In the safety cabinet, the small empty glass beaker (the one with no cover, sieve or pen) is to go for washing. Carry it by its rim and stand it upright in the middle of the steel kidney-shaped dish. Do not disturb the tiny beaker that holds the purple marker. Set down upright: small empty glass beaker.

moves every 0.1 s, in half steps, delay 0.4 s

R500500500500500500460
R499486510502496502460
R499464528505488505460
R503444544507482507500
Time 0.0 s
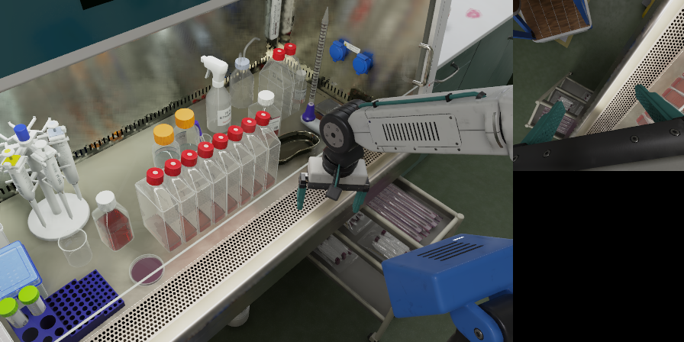C547 R548689401500600500400500503110

R506430554509478507500
R509418559511474507464
R513414559511474507500
R517414554513474507500
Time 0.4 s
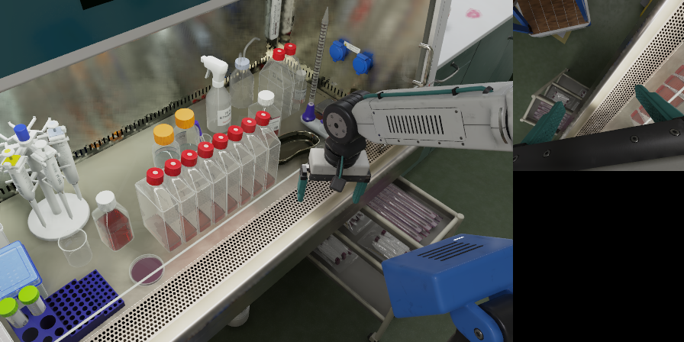C547 R548682407496600503400497495080

R518412552515474506500
R522410550517474506500
R526410545517474504500
R527410539517476504500
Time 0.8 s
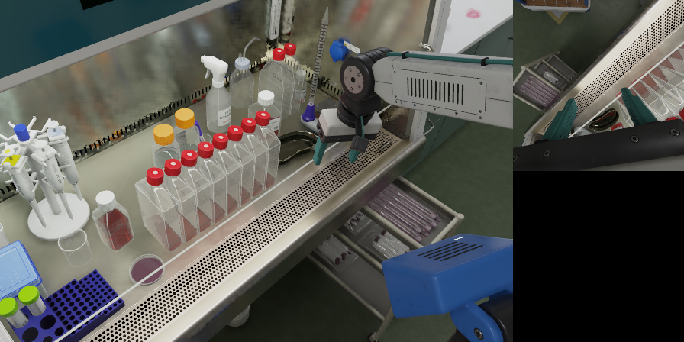C547 R551663420490599510404492475058

R529412537516476502500
R530420531516478500500
R527430523514482500500
R522444518512486501500
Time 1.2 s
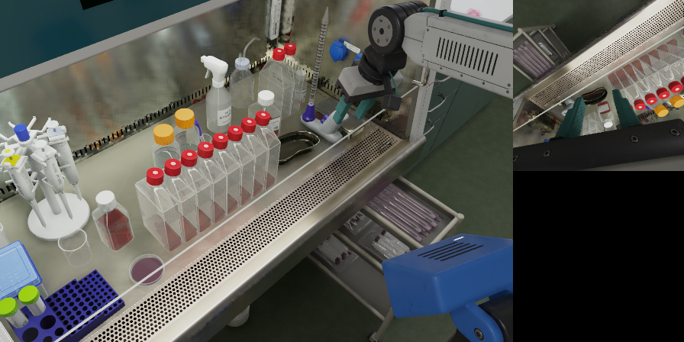C547 R557640431482596521412494453044

R516460512508490499500
R509474507506494499500
hold
hold
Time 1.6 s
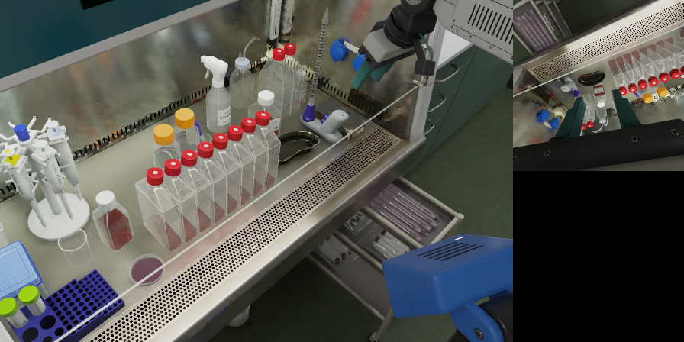C547 R563627435479594527419498442044

R500506498498500498534
R495526493493496495500
R488552485491494489500
R483576478486490484500
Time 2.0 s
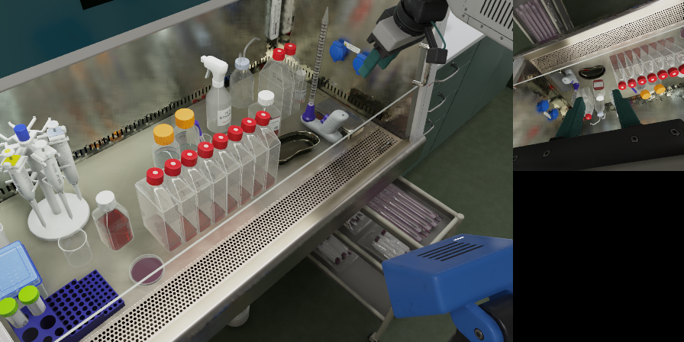C547 R564624436478593529420500440044

R482590470482488480500
R484596464481488476500
R487596457481486476500
R488596453481484474500
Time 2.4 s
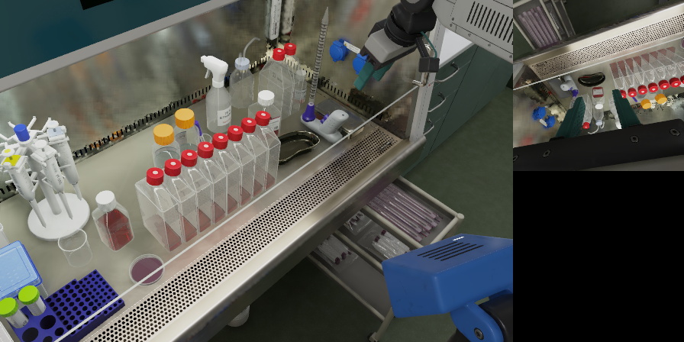C547 R561637432486597519424502435078

R492594453481484474500
R496590450483484472500
R500586450483484472500
R502580449483484474500
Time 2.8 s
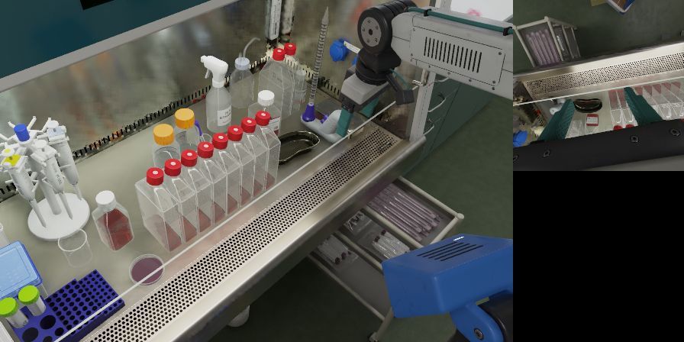C547 R558656424502600506431506427078

R508576449485482474500
R510568448487480471500
R510564450487480471500
R513560454487482471500
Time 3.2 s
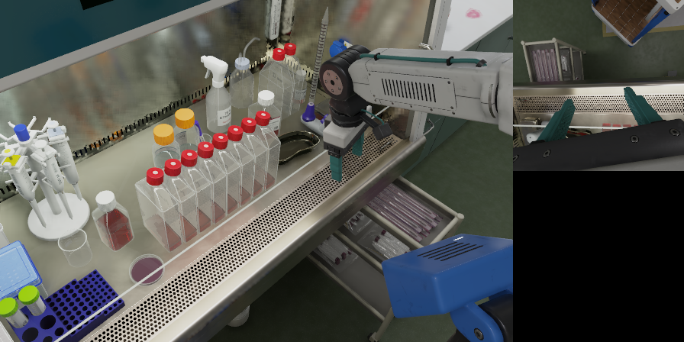C547 R558676413523597494443509418078

R515554458489480471500
R514548462491480473500
R514544464491480473500
R514540468493478473500
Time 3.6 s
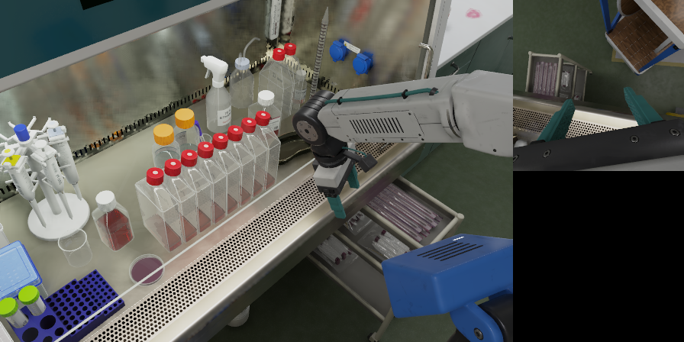C547 R561692401548587490460511409078

R511536475495476474500
R508532481497476474500
R504528483497478474500
R499526488499476476500
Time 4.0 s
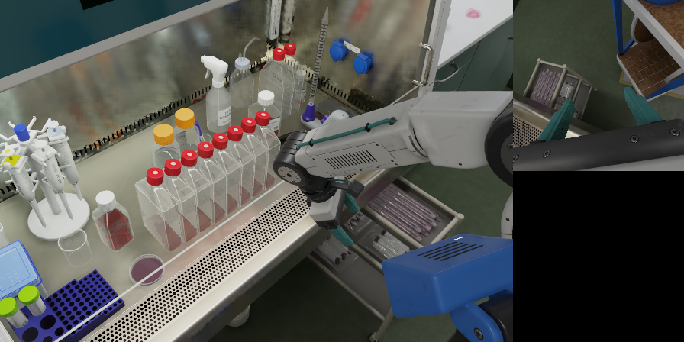C547 R564701394564576493476512404078

R495524495499474478500
R490520501501474478500
R483520506503472477500
R473518509504472481500
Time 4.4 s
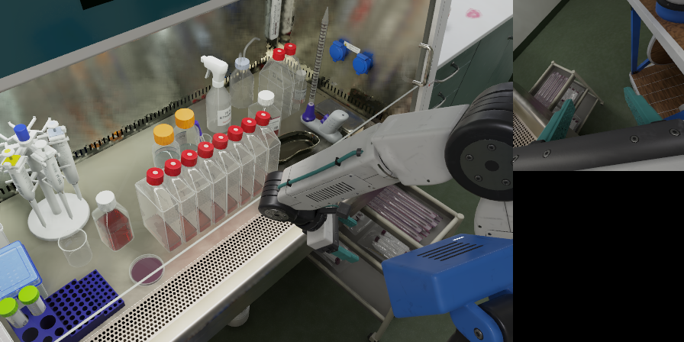C547 R565707390578562505497513401078

R465516512506472483500
R457514515508470483500
R450514516508468485500
R444512517509468487500
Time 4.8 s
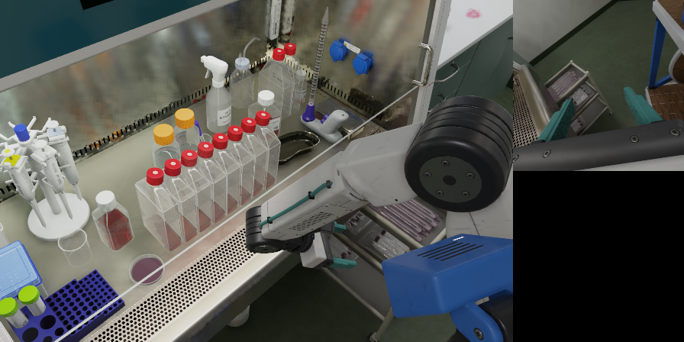C547 R560712392584547526523513403078

R438510517511468489500
R431510516511466491500
R429508512511466491500
R425504509513466492500
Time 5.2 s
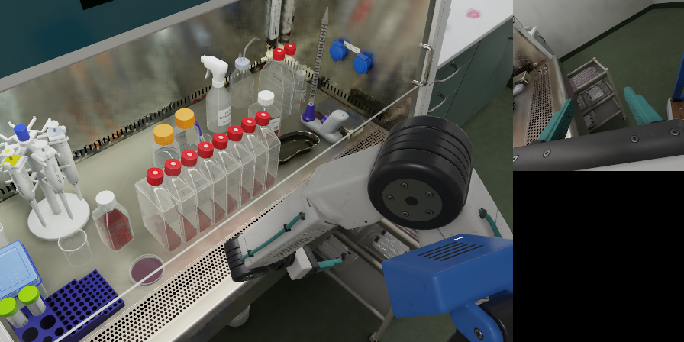C547 R550715395581536546544515411078

R422502507511466495500
R422502503511466495500
R421500499511464495500
R421498495511464495500
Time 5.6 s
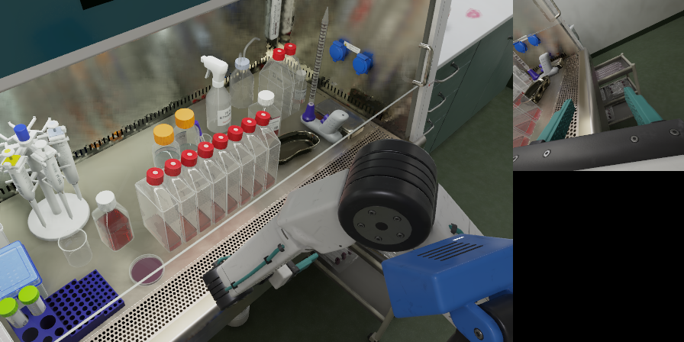C547 R531716398566524571568519430078

R420496491512466497500
R420498489512466497500
R420496487510464497500
R419494483510464497500
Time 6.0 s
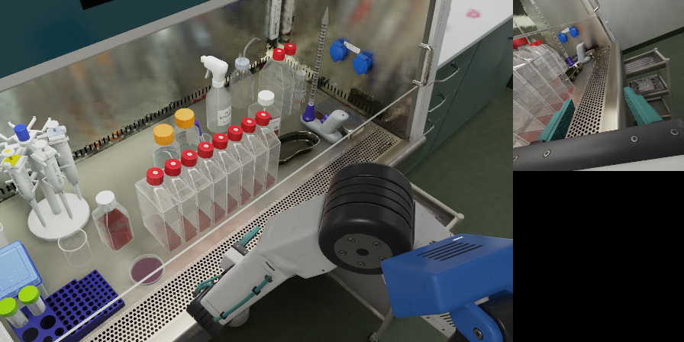C547 R516716398548516586584521449078

R419494481510464497500
R421494479510464497500
R421492477510464497500
R420492473508464497500
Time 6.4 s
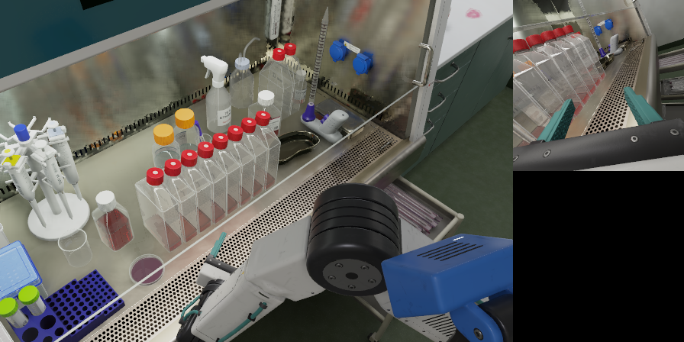C547 R498715395524508597594522475078

R422494471508466499500
R422492469508466499500
R422492469508464497500
R422494469507464495500
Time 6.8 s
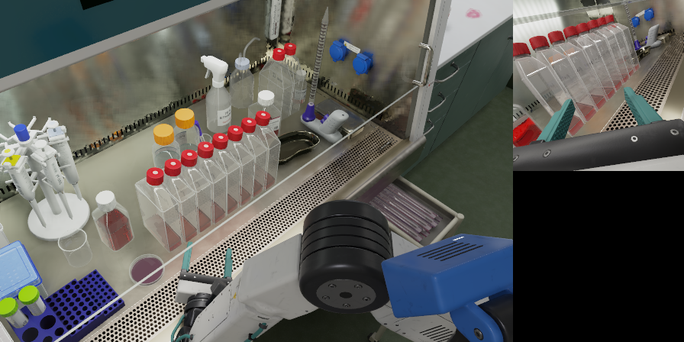C547 R480714390497500600598520503078

R422496469505464495500
R422496467505464495500
R422498467507464495500
R422502473507464493500
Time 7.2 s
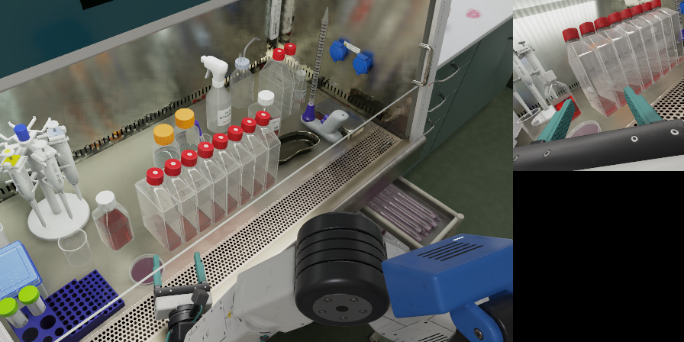C547 R462713383471495596594517530078

R421504479505466491500
R421510493505468489500
R420514507507472487500
R429512527505480489500
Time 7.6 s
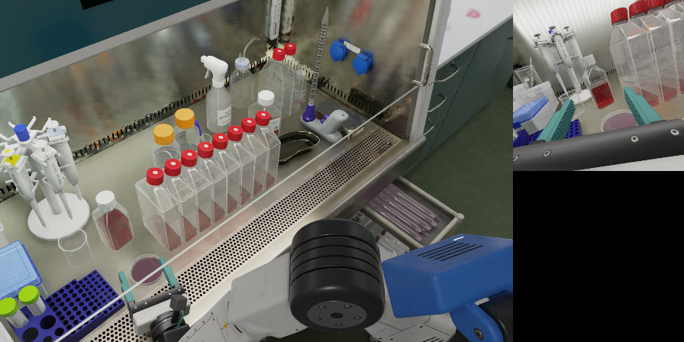C547 R444712375446492584583511555078

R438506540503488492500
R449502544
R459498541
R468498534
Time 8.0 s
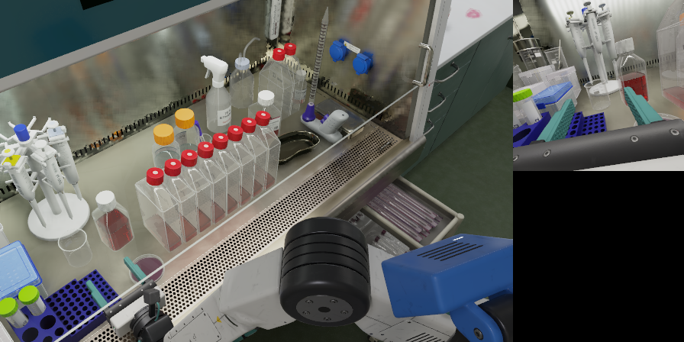C547 R427715377430494571571502570078

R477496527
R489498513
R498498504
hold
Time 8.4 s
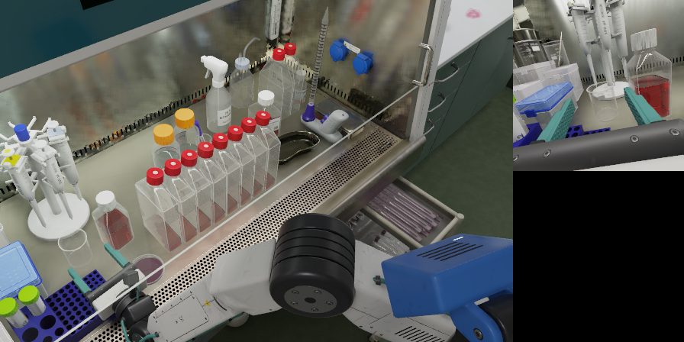C547 R417715385428495570570500572078

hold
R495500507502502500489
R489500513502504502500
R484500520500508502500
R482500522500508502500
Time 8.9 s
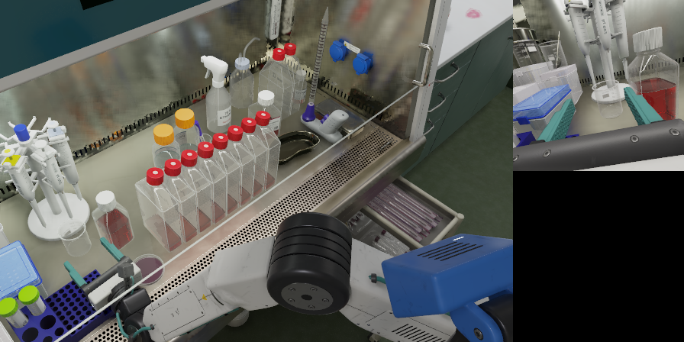C547 R416715387428495569570500572078

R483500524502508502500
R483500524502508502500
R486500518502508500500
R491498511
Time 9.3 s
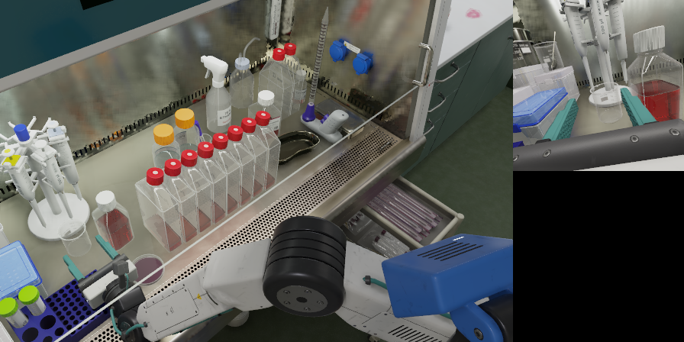C547 R412715391432494573573500569067

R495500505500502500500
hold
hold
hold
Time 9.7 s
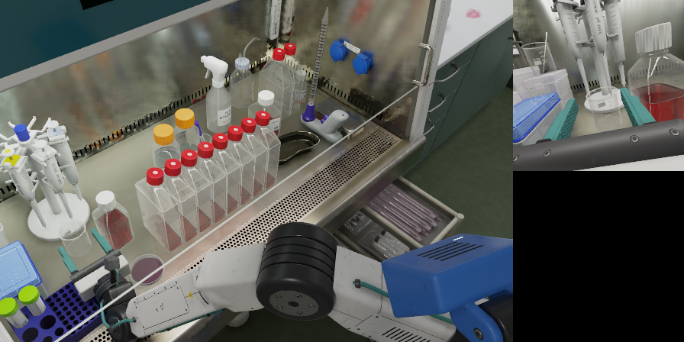C547 R409715395436492576576500565067

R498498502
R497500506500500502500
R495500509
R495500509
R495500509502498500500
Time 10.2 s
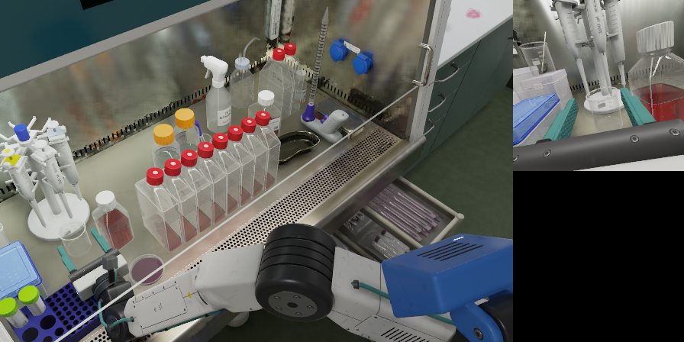C547 R409715395436492576577500564067

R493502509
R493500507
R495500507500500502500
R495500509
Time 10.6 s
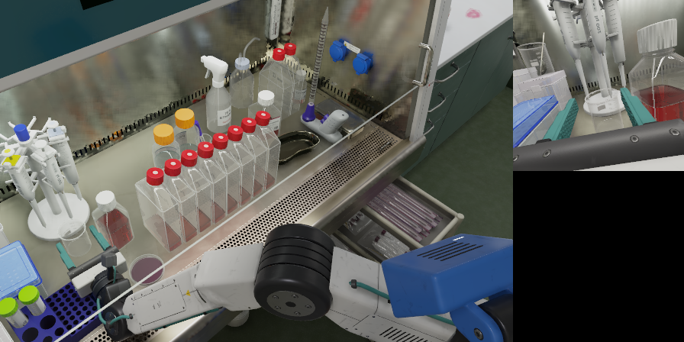C547 R407715398436491576576500565067

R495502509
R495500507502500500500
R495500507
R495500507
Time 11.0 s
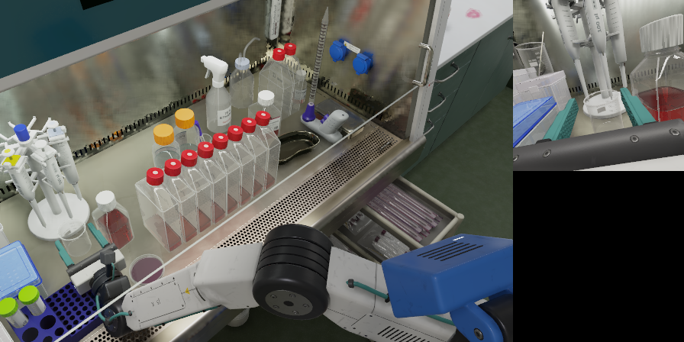C547 R406715399436491576576500565067

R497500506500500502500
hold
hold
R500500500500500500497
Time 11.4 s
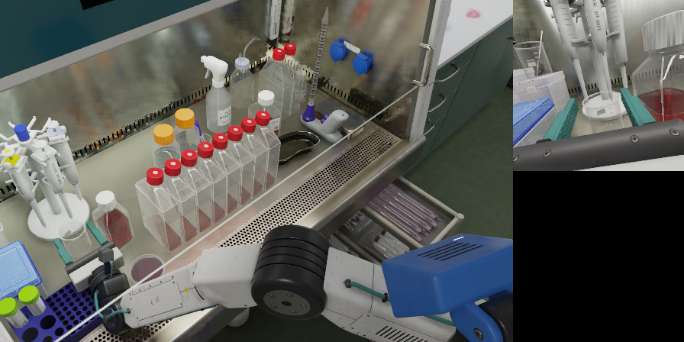C547 R405715401436490576576500565067

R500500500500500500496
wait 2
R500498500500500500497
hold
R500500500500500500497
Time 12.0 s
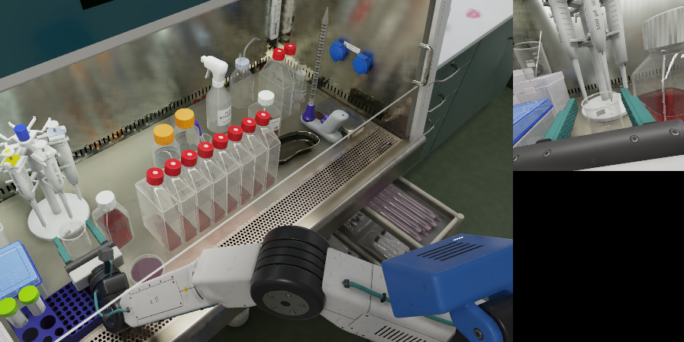C547 R405715401436489576576500565063

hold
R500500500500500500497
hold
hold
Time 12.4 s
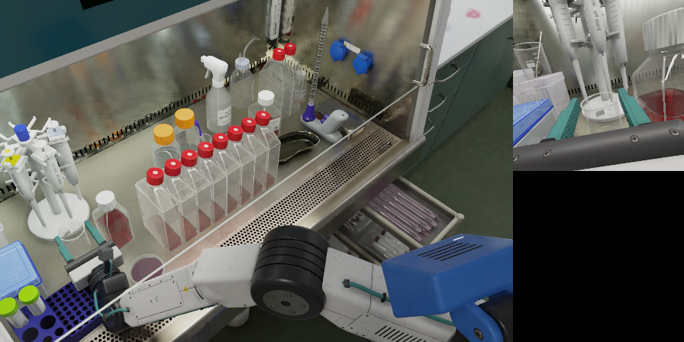C547 R405715401436489576576500565058

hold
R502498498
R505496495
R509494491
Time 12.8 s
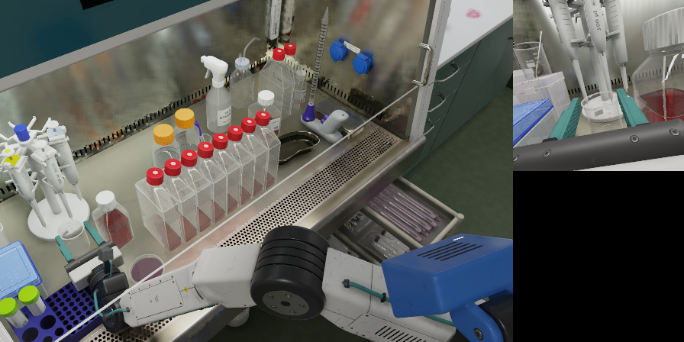C547 R405715401436489576576500565056

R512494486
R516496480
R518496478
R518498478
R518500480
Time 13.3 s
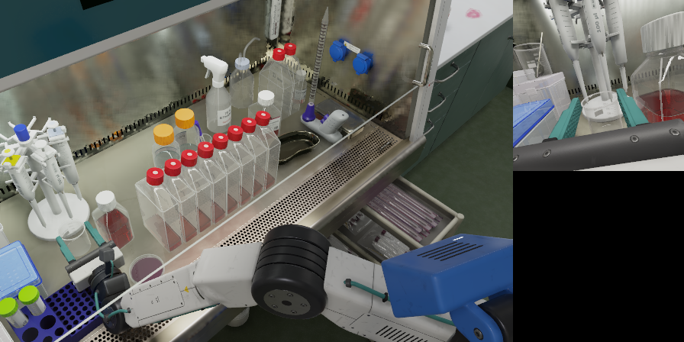C547 R406714399436490576576500565056

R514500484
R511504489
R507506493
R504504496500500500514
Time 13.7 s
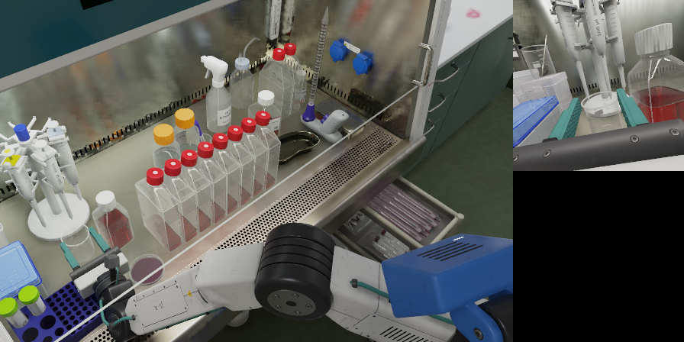C547 R410714395436489576576500565056

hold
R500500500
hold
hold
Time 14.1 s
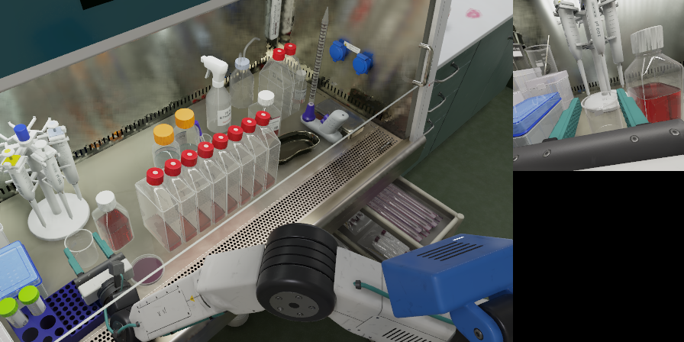C547 R412715393436489576576500565056

hold
hold
hold
R496502504500498498500
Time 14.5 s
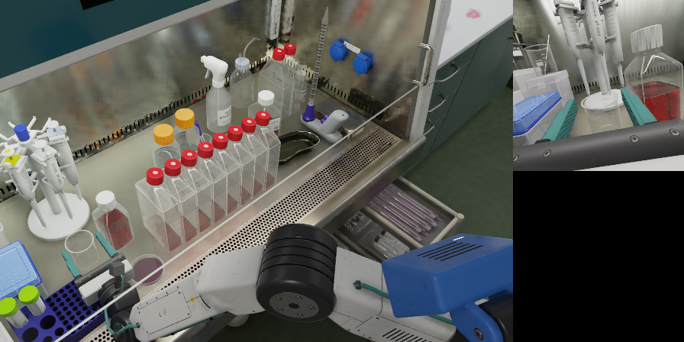C547 R412715393436489576576500565070

R491502509498498496500
R489504513496498496500
R489506513496498496500
R489506511496498496500
R491504507496498496500
R495504505
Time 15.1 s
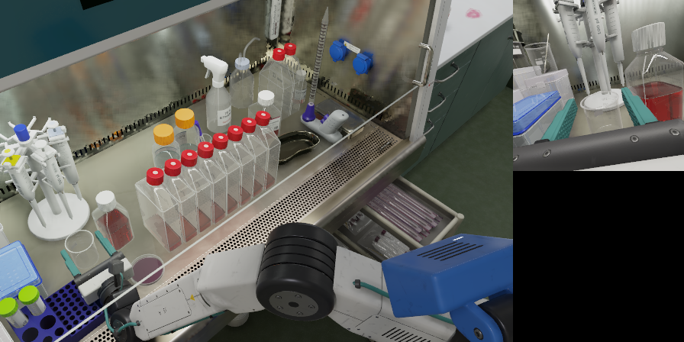C547 R410716395434492575575500566070

hold
hold
R500498500500500500495
hold
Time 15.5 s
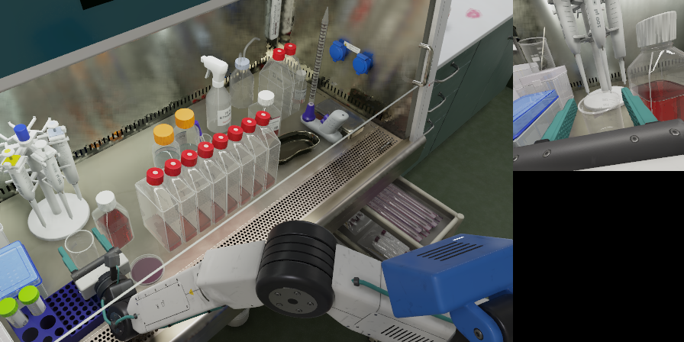C547 R409717397433496575575500567070

hold
hold
R502500500500500500495
hold
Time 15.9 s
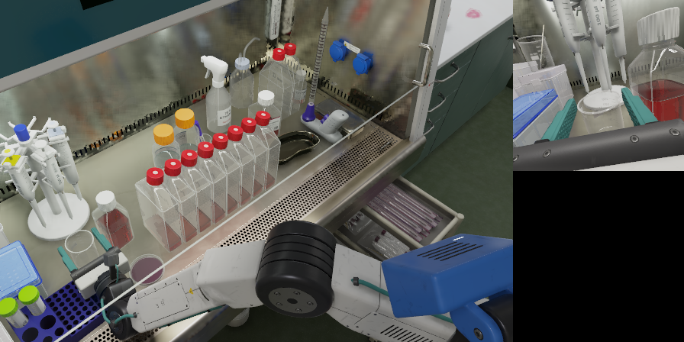C547 R408717397433496575575500567070

R500500500500500500495
hold
R500500500500500500495
hold
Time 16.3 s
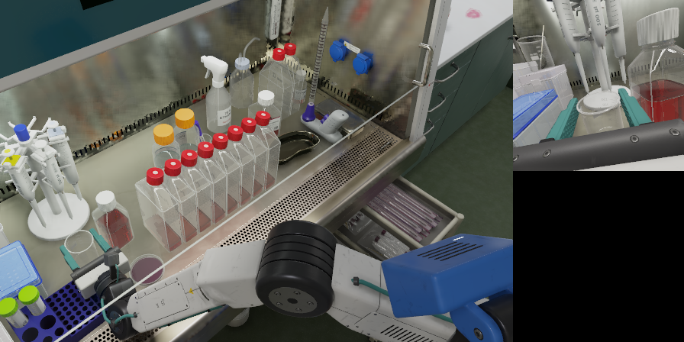C547 R409717397433496575575500567061

hold
R502490498502500502500
R504480496504500504500
R505472493505500505500
R507470491507500505500
R505478493
hold
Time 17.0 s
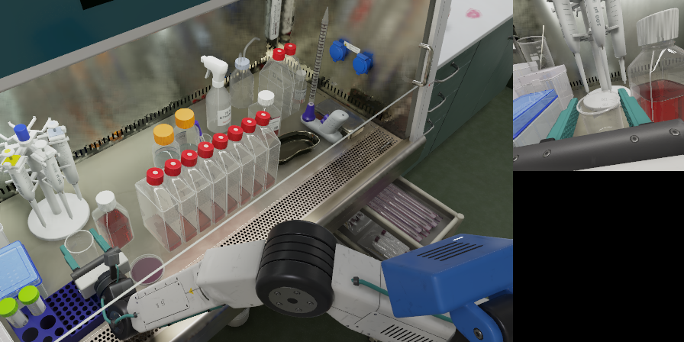C547 R409716396433494574575500567060

hold
hold
R503488488502496502500
R509478475502492502500
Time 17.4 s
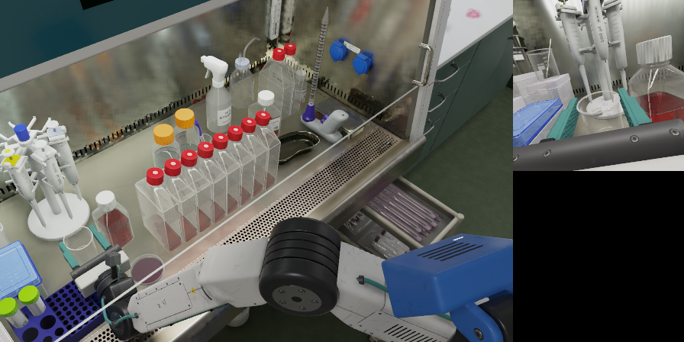C547 R410711395434490574575500567060

R529478470500494504500
R551488474501498508500
R564500476497500512500
R568508476495502513500
R559508471497502510500
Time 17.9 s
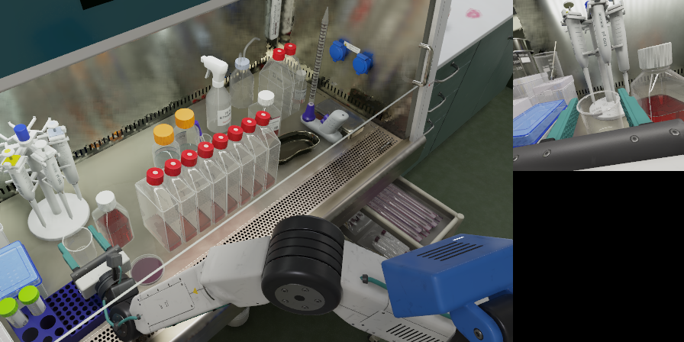C547 R412708391431489572572500569060

R546504464501500506500
R541498457504498498500
R543490457505500491500
R560488477500506486500
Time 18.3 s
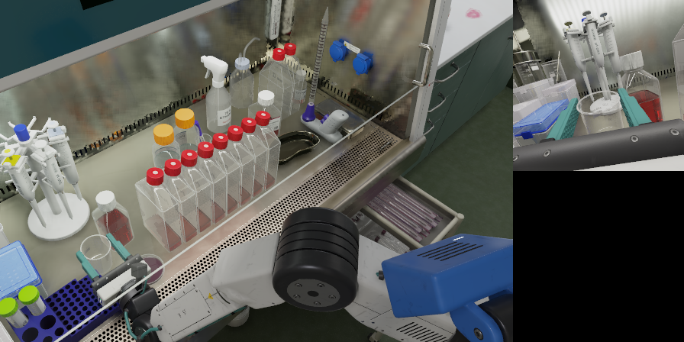C547 R425708386432484572572507569060

R577490503494514483500
R588494530492522487500
R592498547493526493500
R593502557496528496500
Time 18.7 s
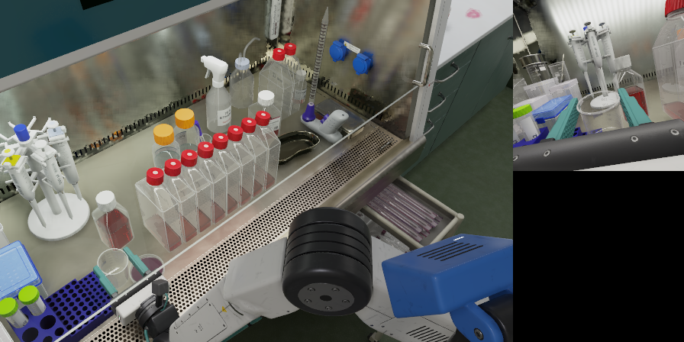C547 R435707377432485571572503569060

R591504558498526498500
R588510560500524500500
R586512562500522500500
R584512565498520500500
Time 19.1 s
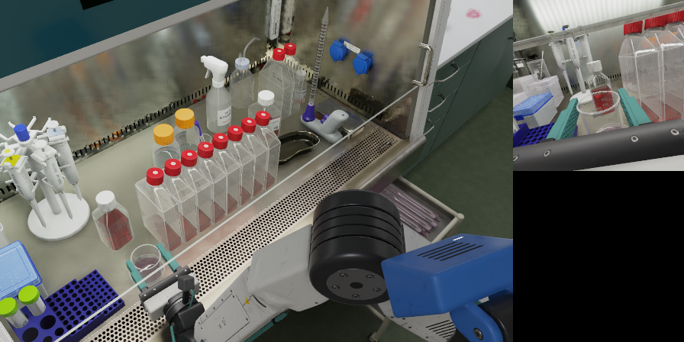C547 R455706384443495582582500557060

R580508567500520500500
R581508569500520500500
R581506569500518500500
R581502569500516500500
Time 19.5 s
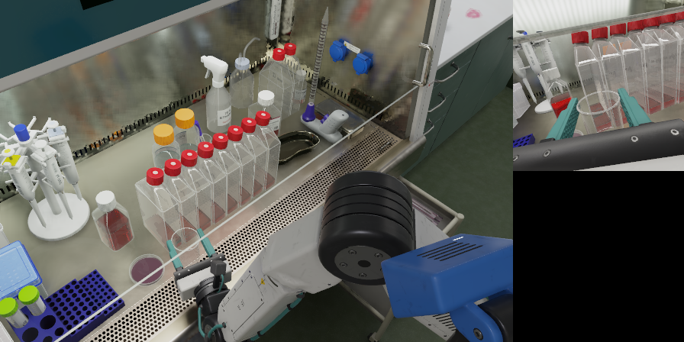C547 R477709399460496591591500540060

R579502569500516500500
R579502569500514500500
R579500569500512500500
R579500569500512500500
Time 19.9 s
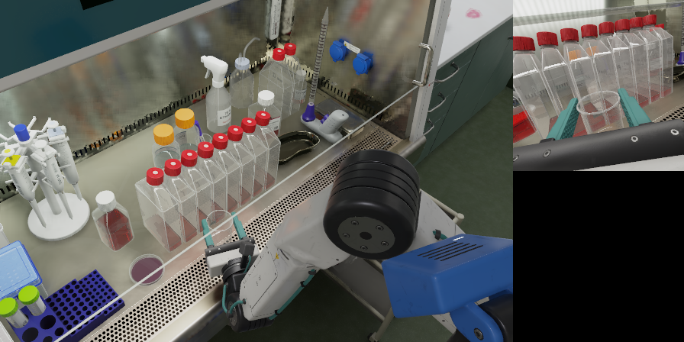C547 R495710415472496596596500528060

R577500569500510500500
R577498569500510500500
R574498568502508500500
R573500570502506500500
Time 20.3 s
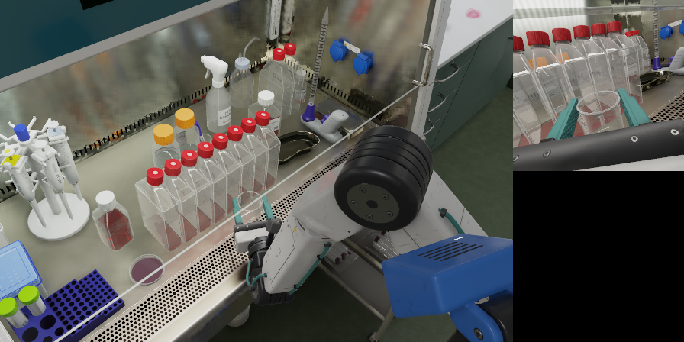C547 R511710428481496598598500519060

R573500570500504500500
R568500566500504502500
R560500561502502502500
R551500554504500500500
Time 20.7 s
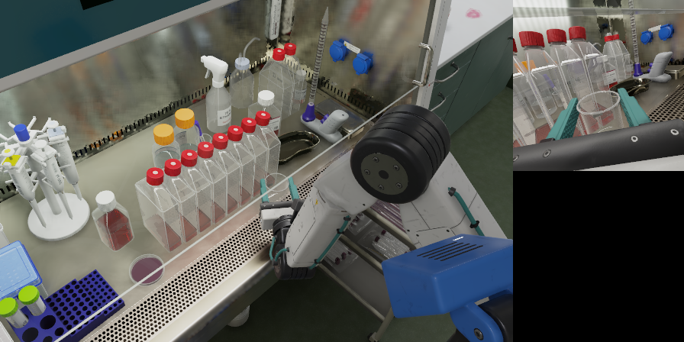C547 R528710444487495599599500513060

R542500547504498500500
R533498538504498502500
R526496529506498501500
R514496514
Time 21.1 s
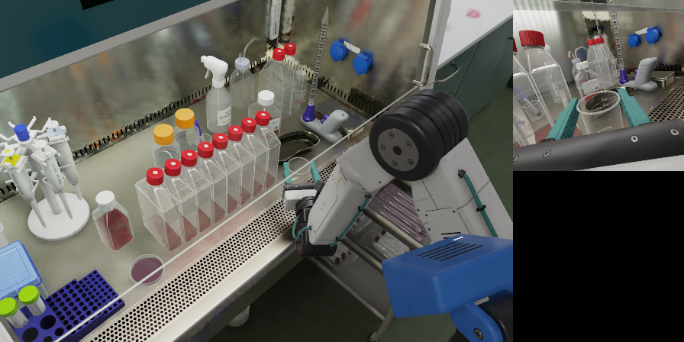C547 R543710460489494599599500511060

hold
R500500500
hold
R500498500
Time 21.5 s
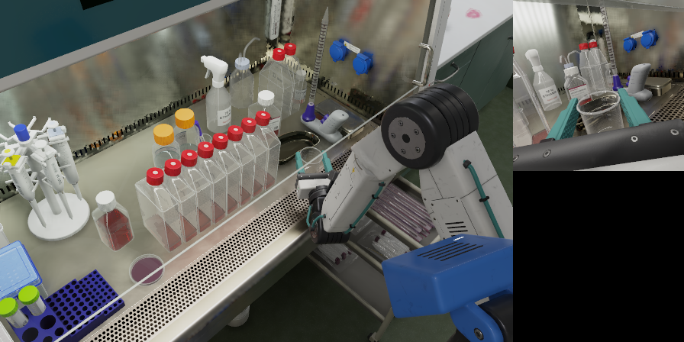C547 R549710466488490599599500513060

R498494504504500500500
R495490511508500501500
R492488521512498503500
R489484527514498502500
R488488534514496500500
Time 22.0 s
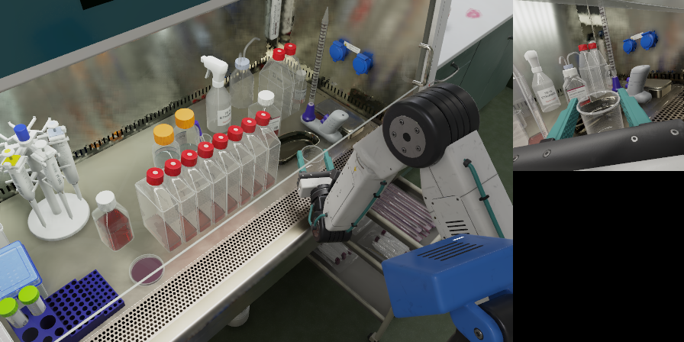C547 R549710467488490599599500512060

R487492540512496501500
R485496544508496501500
R481496545504496502500
R481498545502496502500
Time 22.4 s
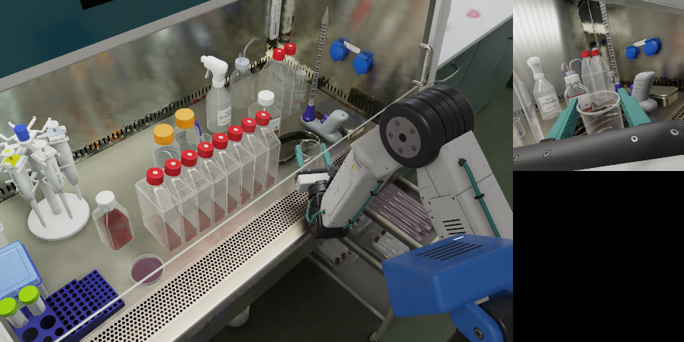C547 R546707473486479597599500514060

R485498544500496500500
R485500540
R484502536498496500500
R485508530494496499500
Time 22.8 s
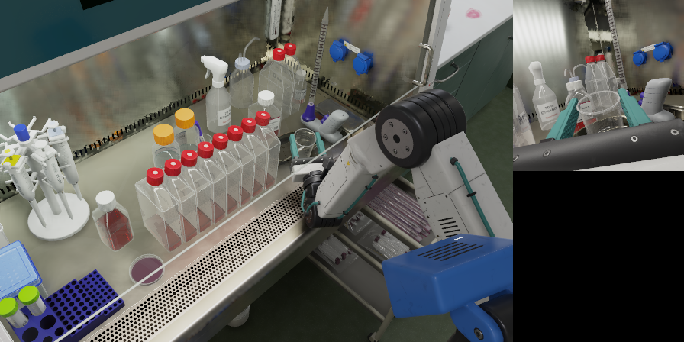C547 R543706483484475595599500517060

R489514523490498497500
R492520519486498498500
R496528515483498496500
R497528510485500496500
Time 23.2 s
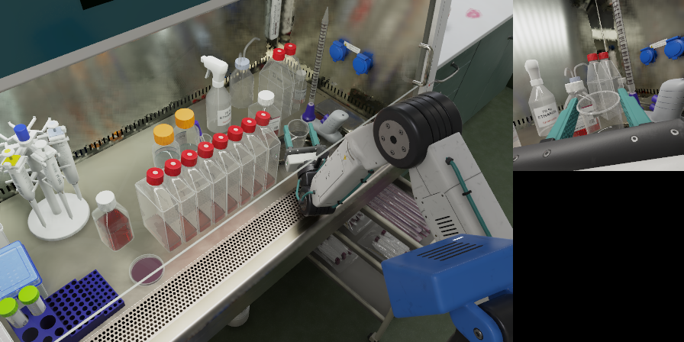C547 R540706491481476595598500519060

R499524506488500497500
R499518506490500499500
R500514504492500499500
R500510502494500499500
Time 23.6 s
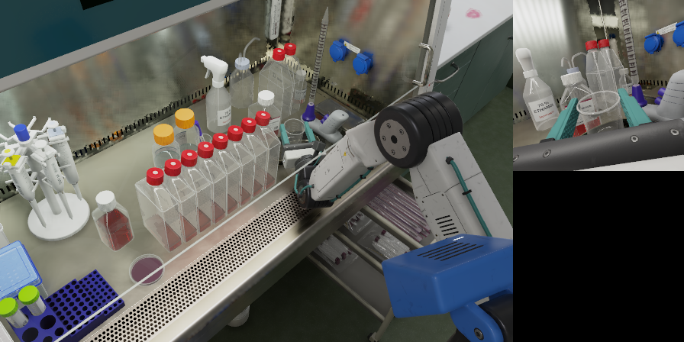C547 R538712494480487597598500520060

R500506502496500498516
hold
hold
R500500500
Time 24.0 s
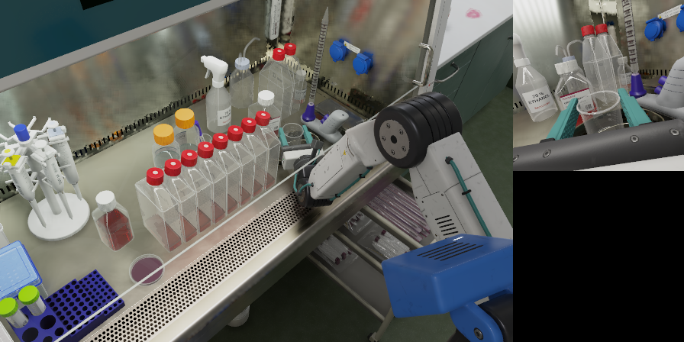C547 R538716496480494598598500520060

hold
hold
hold
hold
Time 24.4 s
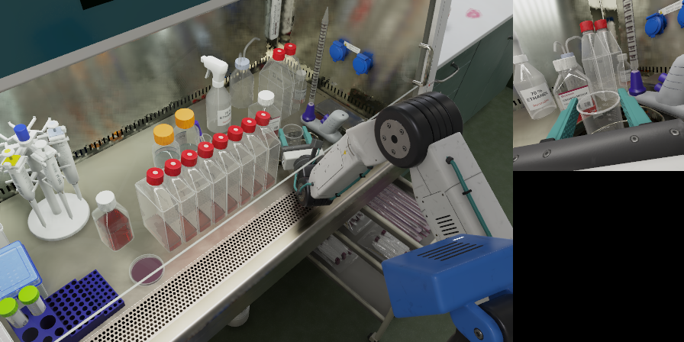C547 R538716496480496598598500520076

R503498490
R505498477
R508496463
R510496450
R517492436
R525494424
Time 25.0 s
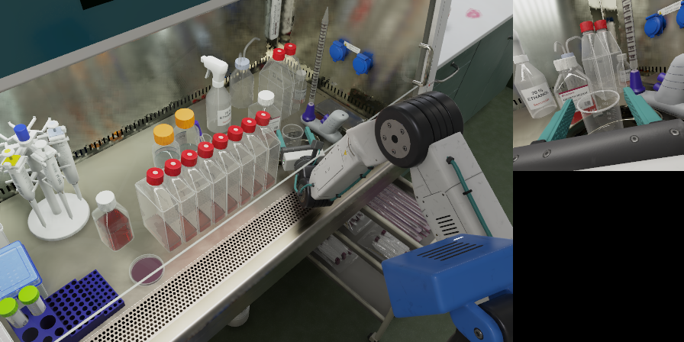C547 R539716492480496598598500520076

R533494418
R534494413
R531488420
R526480430
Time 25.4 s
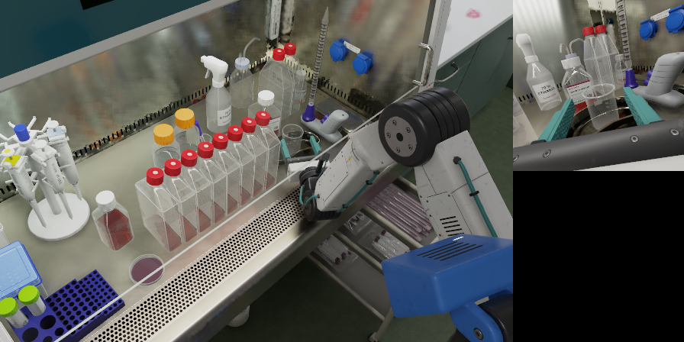C547 R542715479480496598598500521076

R523480443
R519484453
R514488464
R509492475
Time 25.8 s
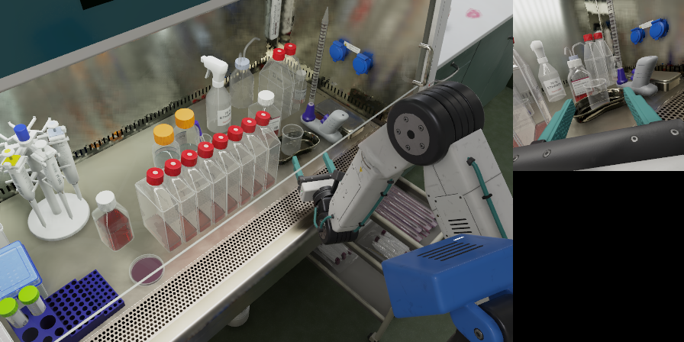C547 R549712462479496598598500521076

R505496487
hold
hold
hold
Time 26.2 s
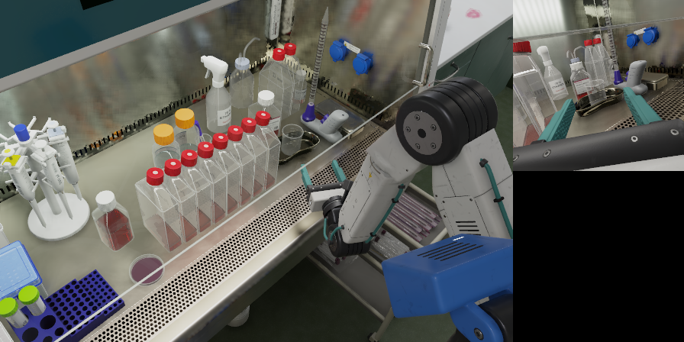C547 R552709453480496598598500520076

hold
hold
hold
hold
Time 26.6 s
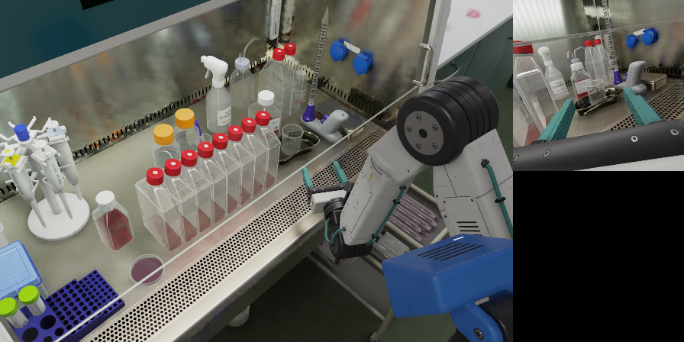C547 R552709453480496598598500520076

hold
hold
hold
hold
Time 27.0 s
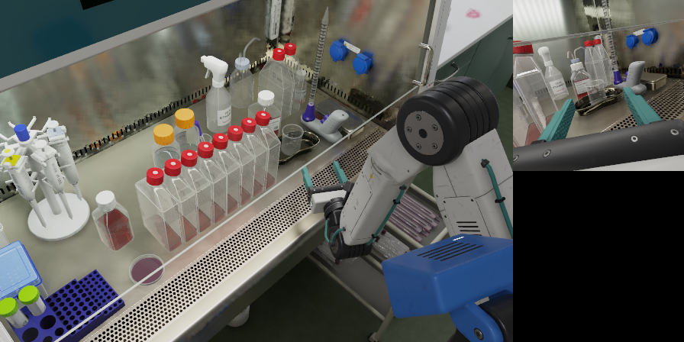C547 R552709453480496598598500520076

done
